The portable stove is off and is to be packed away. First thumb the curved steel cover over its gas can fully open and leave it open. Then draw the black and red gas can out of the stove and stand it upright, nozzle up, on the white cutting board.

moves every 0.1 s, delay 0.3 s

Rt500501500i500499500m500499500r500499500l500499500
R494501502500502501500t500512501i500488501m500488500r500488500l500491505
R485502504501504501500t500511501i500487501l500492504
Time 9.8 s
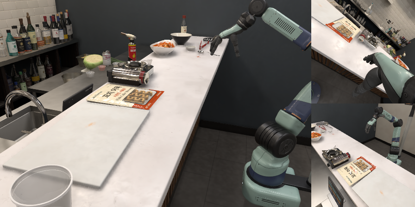C525 R583573547500600500405500533096t515488623i521606624m504606625r487607622l472604602e679566492

R471504508502507502500i500494501m500489500r500490500
R458505511504510504500t500504500i500497500r500496500l501496502
R447506515504513505500t500507501i500497500m500499500
R440507517505516506500t500502500i500498500m500499500e460477489
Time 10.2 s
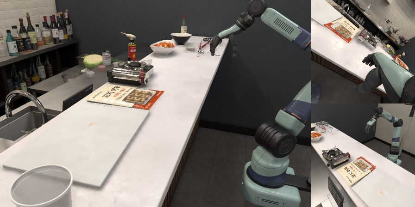C525 R581573548499600500406499535081t515498624i521594625m504596625r487596622l472596607e678566492

R436507518505517506500e453476487
R435508518506517506500
R434508518506517506500
R433508519506517507500
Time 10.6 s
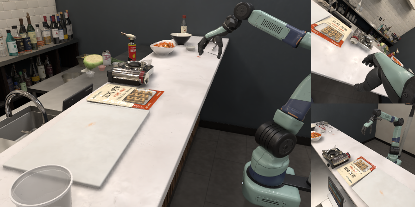C525 R564575552495600505412493548074t515503625i521592626m504593625r488593622l473594608e668560489

R433508519506518507500
R433508519506518507500
R432508519506517507500
R432507519506517507500
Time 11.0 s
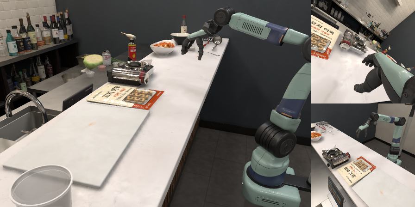C525 R543577559490599512423485562076t515502624i521593626m504592625r488593622l473594607e650552483

R434508519506517506500
R437508518506516506500
R444508516505515505500
R451507513504512505500e434521489
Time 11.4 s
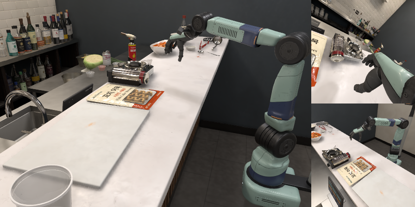C525 R521579565486597520438476575076t515502624i521593626m504592625r488593622l473594607e622548472

R461505510503510504500e447520493
R470504508503508503500
R480502505
hold
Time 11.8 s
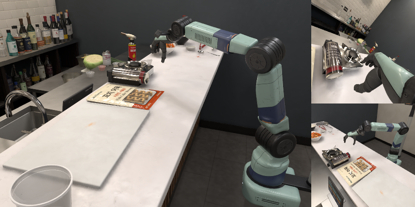C525 R504582570485595527452469582076t515502624i521593626m504592625r488593622l473594607e595554467

R496500502
hold
hold
hold
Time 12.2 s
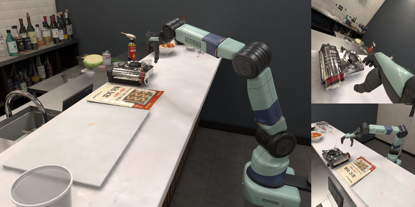C525 R497582572485594530457466584076t515502624i521593626m504592625r488593622l473594607e585558466

R491501504
R481504508500501501500
R469508514
R463512517
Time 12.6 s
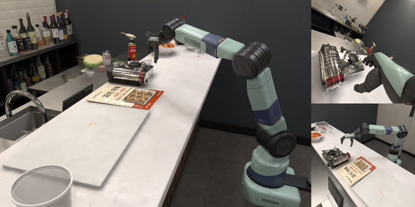C525 R497582572485594530457466584076t515502624i521593626m504592625r488593622l473594607e584558466

R463516518500501500500
R466519516
R474521512500501500500
R481521508
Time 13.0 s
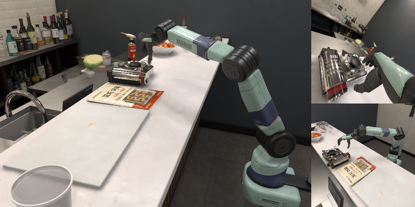C525 R488585576485594531458466584076t515502624i521593626m504592625r488593622l473594607e577562469

R489519504
R494516502
hold
hold
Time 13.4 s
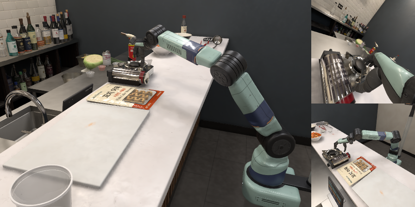C525 R479591580485594531459466585076t515502624i521593626m504592625r488593622l473594607e568568474

hold
R498501497t501499500
R497499494t501498500
R496496490
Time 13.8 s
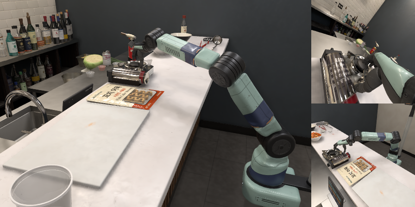C525 R479594580485594531459466585075t514503624i521593626m504592625r488593622l473594607e566569474

R495493487
R494490484t503496500
R492489481t503495500
R491489476
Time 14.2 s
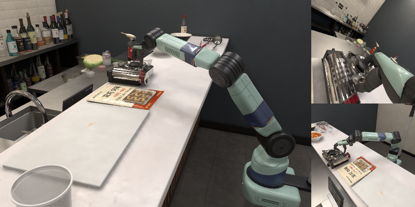C525 R478593579485594531459466585073t513504624i521593626m504592625r488593622l473594607e566569474

R490491472t504494500
R489496468t504494500
R488500467t504494500
R488507467t504494500
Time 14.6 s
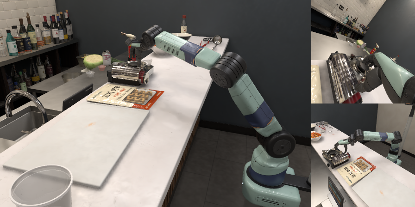C525 R476590573485594531459466585074t513503625i521593626m504592625r488593622l473594607e567569472

R488513468t504494499
R490518470t501497499
R491520473t500499499
R493521478t498502500
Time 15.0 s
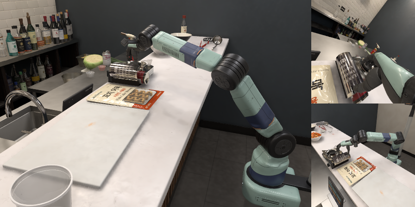C525 R472589563485594530459466585079t517498625i521593626m504592625r488593622l473594607e567569467

R494521483t497504501e497506482
R496518488
R497515492
R498510495
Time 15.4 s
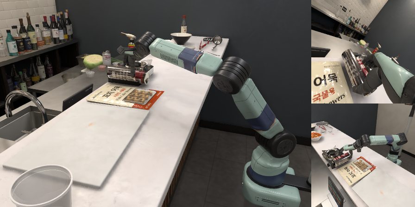C525 R469595554485594531459466585080t517498624i521593626m504592625r488593622l473594607e567570460

hold
hold
hold
R503493496500502500500t500501499
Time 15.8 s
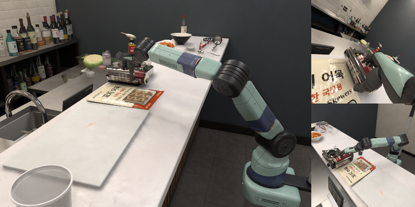C525 R468600552485594531459466585077t515501625i521593626m504592625r488593622l473594607e566572456

R507486493499504500500
R514479493498509500500t500500499
R521478496497514500500
R526481503496519500500t500499500
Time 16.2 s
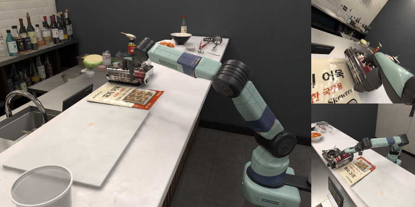C525 R469599551485594531460466585075t515502625i521593626m504592625r488593622l473594607e566572456

R528485509495522499500
R527490515495524499500
R524494518494525499500
R520499519494525499500
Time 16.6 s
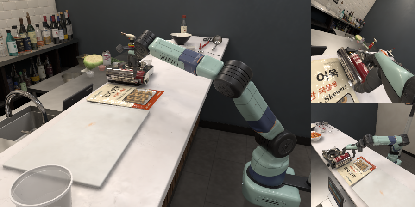C525 R475593550490595529473469591076t515501624i521593626m504592625r488593622l473594607e567572455

R517503521494525499500
R514507522495524499500
R511512522495523499500
R507519520495521500500
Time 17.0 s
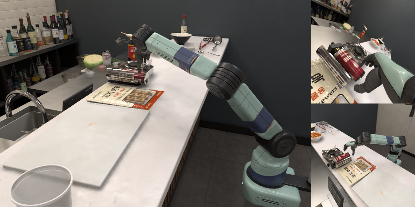C525 R483591555498597525499475597076t515501624i521593626m504592625r488593622l473594607e562575459

R504525518496518500500
R501530513497513500500
R499531508498508500500
R499528504
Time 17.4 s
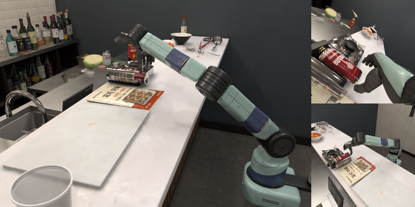C525 R487595562504598519523480595076t515501624i521593626m504592625r488593622l473594607e554581469

R499521501
R499513500
hold
hold
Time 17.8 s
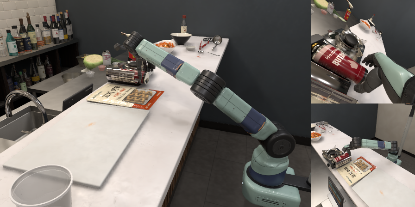C525 R487604565505598517532483593076t515501624i521593626m504592625r488593622l473594607e550586473

hold
hold
Rt500507501i500490500m500489500r500489500l500490502
hold
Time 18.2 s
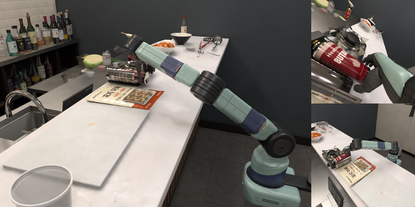C525 R487607564505598517532483593076t515501624i521593626m504592625r488593622l473594607e550586471

Rt500506500i500491500m500495500r500495500
Ri500503500m500501500r500497500
Rt500502500
Rt500504500
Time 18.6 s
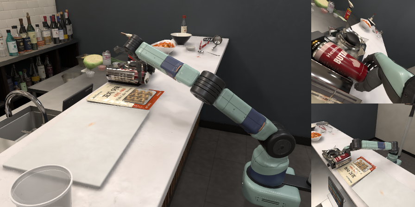C525 R487607565505598517532482593064t515507625i521585626m504585626r488584622l473585609e550586471

Rt500506500i500498500m500498500
Rt501519498i500490500m500494499
Rt502530495i499483499m500490499
Rt502533493i499483498m500489498
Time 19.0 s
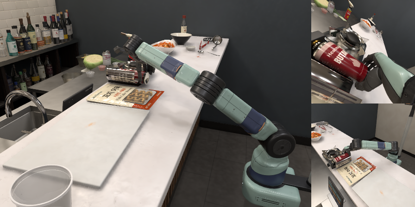C525 R487607564505598517532483593064t515509625i521589626m504587626r488582622l473584610e550586471

R502500500i499482498m500487498r500498500l500498500
R506501499t502530494i500483498
R511500497t502526495i500485499m500488498r500498500
R517500495t501522496i500487499m500490498
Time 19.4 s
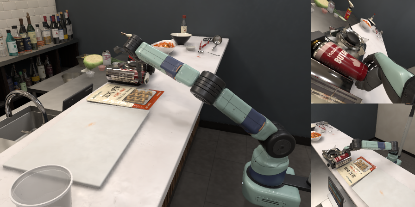C525 R487607564505598517532483593058t515513624i521586626m504587625r488582622l473584610e550586471

R520501494t500519497i499490499m500492499
R521501493t500516498i499491500e510491479
R520501493t500515499i500493500
R517500494t500513499m500493500
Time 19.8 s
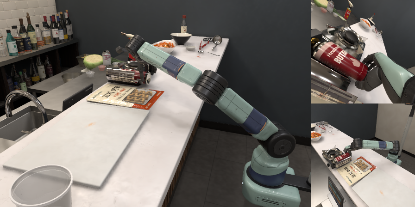C525 R490607563505598517532483593059t516512624i521586625m504586625r488580622l473582610e551585469

R513500496
Rt500516498i500492500m500493499
Rt500518498i499491500m500492499
hold
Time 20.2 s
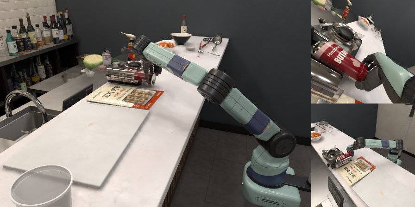C525 R496607561505598516532483593060t516511625i521586625m504586626r488580622l473582610e555582462

hold
Rt500509499i500495500m500496499
Rt501500500i501500500m501500500
Rt500498500i500502500m500502500r500502500l500502500
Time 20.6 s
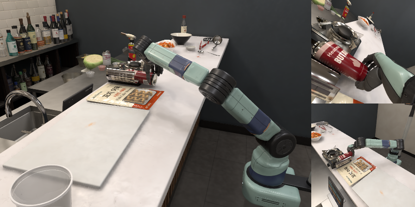C525 R497607561505598517532483593059t515511625i521586626m504586626r488580622l473582610e556581460

Rt500496500i500504500m500504500r500505500l500504500
Rt500491500i500507500m499507500r500512500l500510499
Ri500505500m500505500l500509498
Rt500495500i500501500m500501500
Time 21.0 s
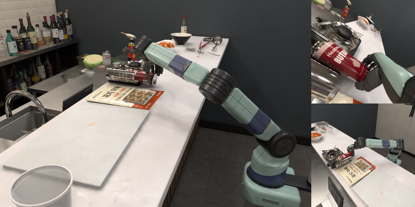C525 R497607561505598517532483593063t516509625i521587626m504587626r488581622l472583610e556581460

Rt499499500
R497501501499501498500t499501500
R492504503498501495500
R485506507497502492500
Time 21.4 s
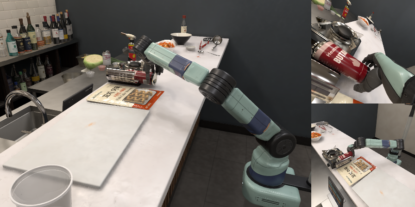C525 R497607561505598517532483593076t516501625i521592626m504592626r488592622l472593608e556581460

R479508509497502490500
R477508510497502490500
R479507509497501492500
R485505506498501494500
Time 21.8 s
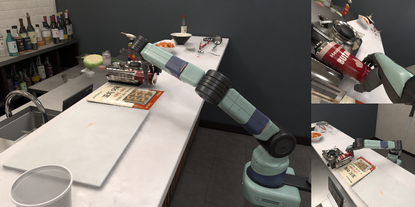C525 R495608562511598515533483593074t515502625i521591626m504591626r488592622l472593608e553583464

hold
hold
hold
hold
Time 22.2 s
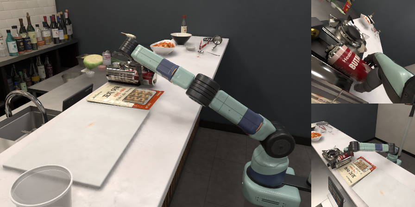C525 R489610565520597512533482593074t515502625i521591626m504591626r488592622l472593608e547591477

Rt500504500i500496500m500495500r500496500l500491502
Rl500490502
Rt500504500i500496500m500495500r500496500
Rt500504500i500496500m500495500r500496500l500495500
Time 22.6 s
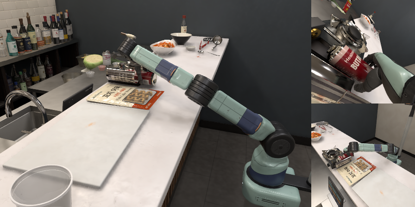C525 R488610565521597511533482593074t515502625i521591626m504591626r488592622l472593608e546592479

Rt500504500i500496500m500500499r500495500l500501500
R500500500t500504500i500496500
Rt500504500i500501500r500501500
Rt501511500i500495500m500496500r500499500
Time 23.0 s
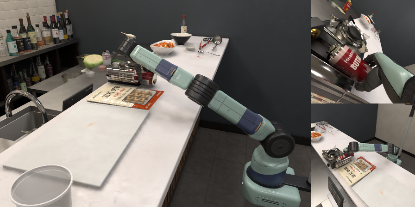C525 R488610565521597512533482593064t515507625i521586626m504586626r488587622l472583609e546592479

Rt501524497i499487499m500492499r500497500
Rt502534493i499480498m500489499r500495500l500499500
R501499500r500494499
R504494499500500501500t502534492i499480497m500487498
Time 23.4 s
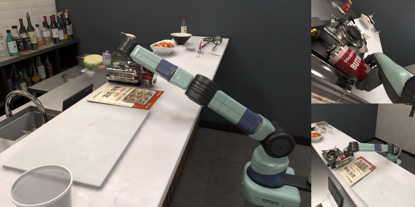C525 R488610565521597511532482593060t515510625i521585626m504587625r488587622l472585609e546592479

R508489497500500502500l500499500
R514480494501500505500r500494500
R519474492503500508500r500494500l500499500
R523469491504501511500
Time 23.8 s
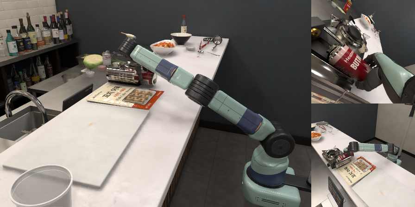C525 R489610565520597511532482593058t515511624i521584625m504585625r487586621l472584609e546592478

R524467490505500513500
R522470491504500512500
R518476492504500510500
R511485495
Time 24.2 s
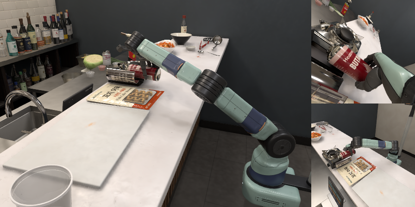C525 R494602562512598514534483592058t516511624i520584625m503585625r487585621l472583609e551585471

hold
R502496500501500502500
R500498500500500501500
hold
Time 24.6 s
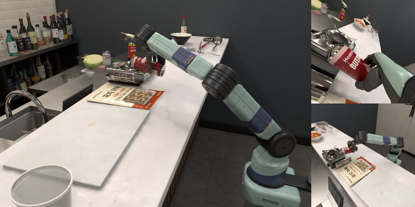C525 R499595560502598518536483592058t516511624i520584625m503585625r487585621l472583609e559577463

hold
hold
R502495495502500504500t500535493i500481498m501489499l500499500
R504490491503499508500e513492481
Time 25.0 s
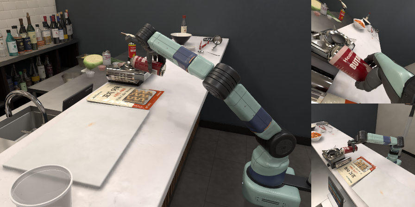C525 R499595560501598518536483592058t516511624i520584625m503585625r487585621l472583609e559577462

R507484483505498514500
R508481478506498518500
R507479470507498521500
R505480464507498523500
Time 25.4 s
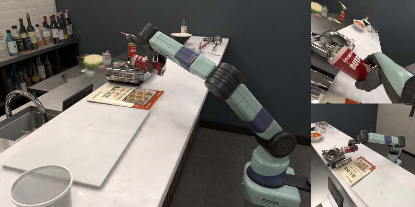C525 R500593559497598520536483592058t515511625i521583625m504584625r487585621l472583609e561576460

R501482457507497524500
R497485452507497525500
R492489447507497525500
R488492442507498525500
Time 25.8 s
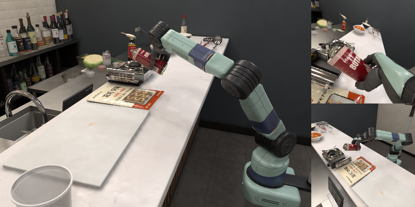C525 R501587549474593526538484591058t515511625i521583626m504584625r487585621l472583609e572570448

R482496437507498525500
R478498434507498524500
R475501433506497524500
R472504432506497523500
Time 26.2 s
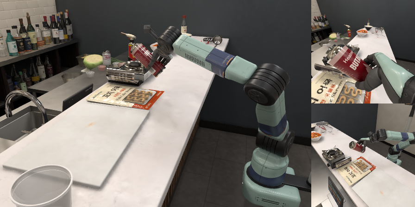C525 R497583533449580532539488591058t514510625i521583626m504584625r487585621l472583609e585568433

R470506433505497523500
R467508433505498522500
R466510435505498521500
R464512436505498520500
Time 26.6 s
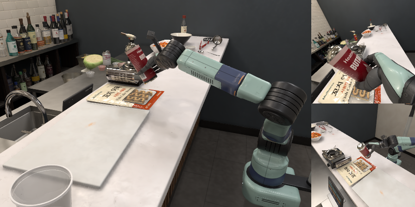C525 R488583512430562535539491592058t514511625i521583626m504584625r487585621l472583609e592576416

R465515440504498519500
R466518444503497518500
R469521451503498516500
R473525458502498513500
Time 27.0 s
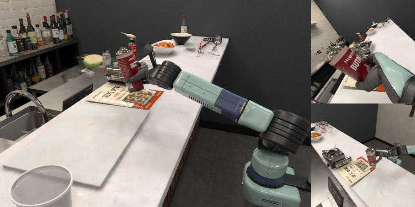C525 R477585491417541537538495592058t514511625i521583626m504584625r487585621l472583609e591591403

R478528468502499510500
R484529476501499507500t503535492r501494500l499498500
R490529485501499505500
R495526491
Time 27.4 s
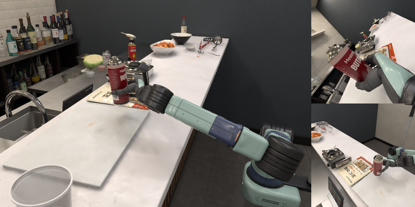C525 R466592475410525536537499593058t514511625i521583626m504584625r487585622l472583609e587608395

R498521495
R499515498
R500509499
hold
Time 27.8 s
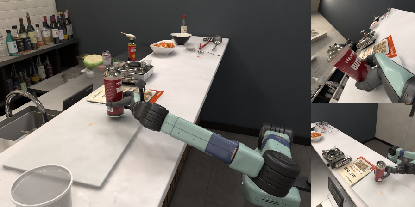C525 R463600470409520535536500593058t514511624i521583626m504585625r487585622l471582609e586618392

hold
R500500500l500498500
hold
hold
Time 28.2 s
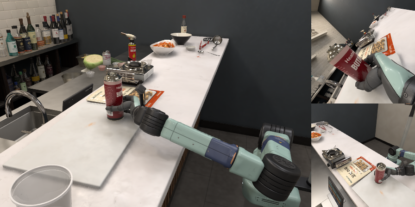C525 R463604470408520535536500593058t514511624i521583626m504585625r487585622l471582609e586621391

Rt501518498i500491499m500494499r500497500l500499500
Rt499500500i500499500m500499500r500501500l500501500
R500500500t500498500i500502500m500502500r500502500l500502500
Rt500497500i500504500m500504500r500505500l500504500
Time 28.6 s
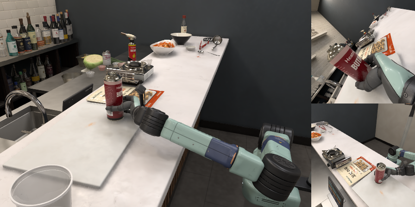C525 R463604470409520535536500593058t515511624i521583625m504585625r487585622l471582609e586621391

Rt500490500i500511500m500511500r500510500l500512498
Rt501486499i500513500m500512500r500510500l500513497
Rt500491500i500507500m500506500r500505500
Rt500498500l501504499
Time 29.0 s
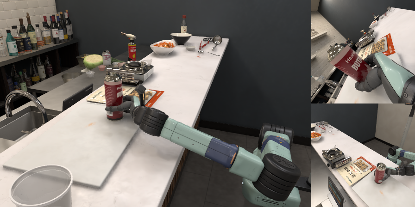C525 R463604470409520535536500593065t515507624i521586625m504588625r487589622l471585609e586621391

R503500499
R509499497l501499500
R517496494l500499500
R525493491
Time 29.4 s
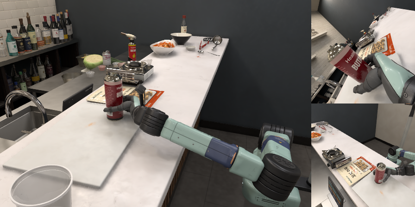C525 R463604470409520535536500593084t515497624i521596626m504596625r487596622l472597606e586621391

R532489487l500501500
R539484485
R541479484
R540477485
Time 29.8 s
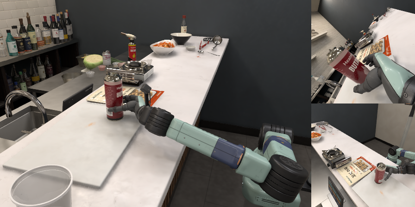C525 R468602468409520535536500593083t515498624i521595626m504596625r487596622l472596606e590620389

R535477487
R528480489
R520485492
R511491496
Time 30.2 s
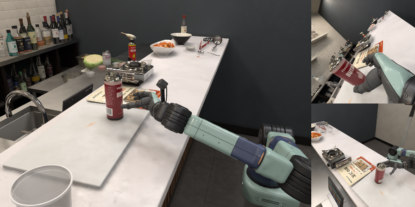C525 R481596463408520535536500593083t515498624i521595626m504596625r487596622l472597606e602618386

hold
hold
hold
hold
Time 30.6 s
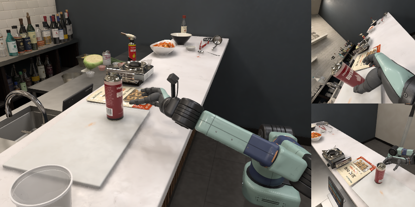C525 R487591460409520535536500593083t515498624i521595626m504596625r487596622l472597606e609616384

hold
hold
hold
hold
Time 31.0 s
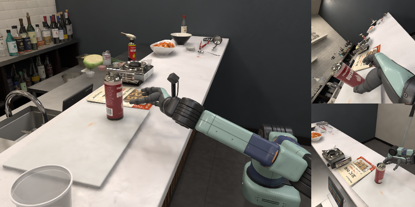C525 R487591460409520535536500593083t515498624i521595626m504596625r487596622l472597606e609616384

hold
hold
hold
hold
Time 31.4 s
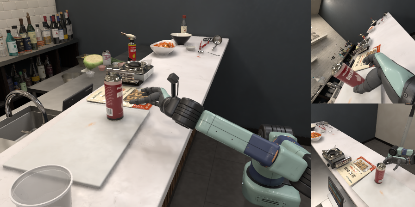C525 R487591460409520535536500593083t515498624i521595626m504596625r487596622l472597606e609616384

hold
hold
hold
hold
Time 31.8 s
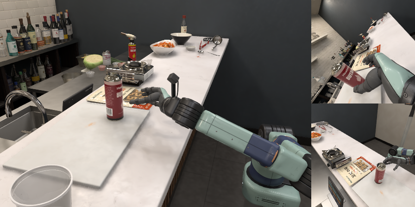C525 R487591460409520535536500593083t515498624i521595626m504596625r487596622l472597606e609616384

hold
hold
hold
hold
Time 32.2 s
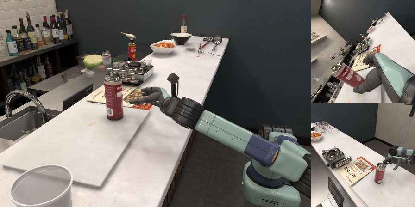C525 R487591460409520535536500593083t515498624i521595626m504596625r487596622l472597606e609616384

done
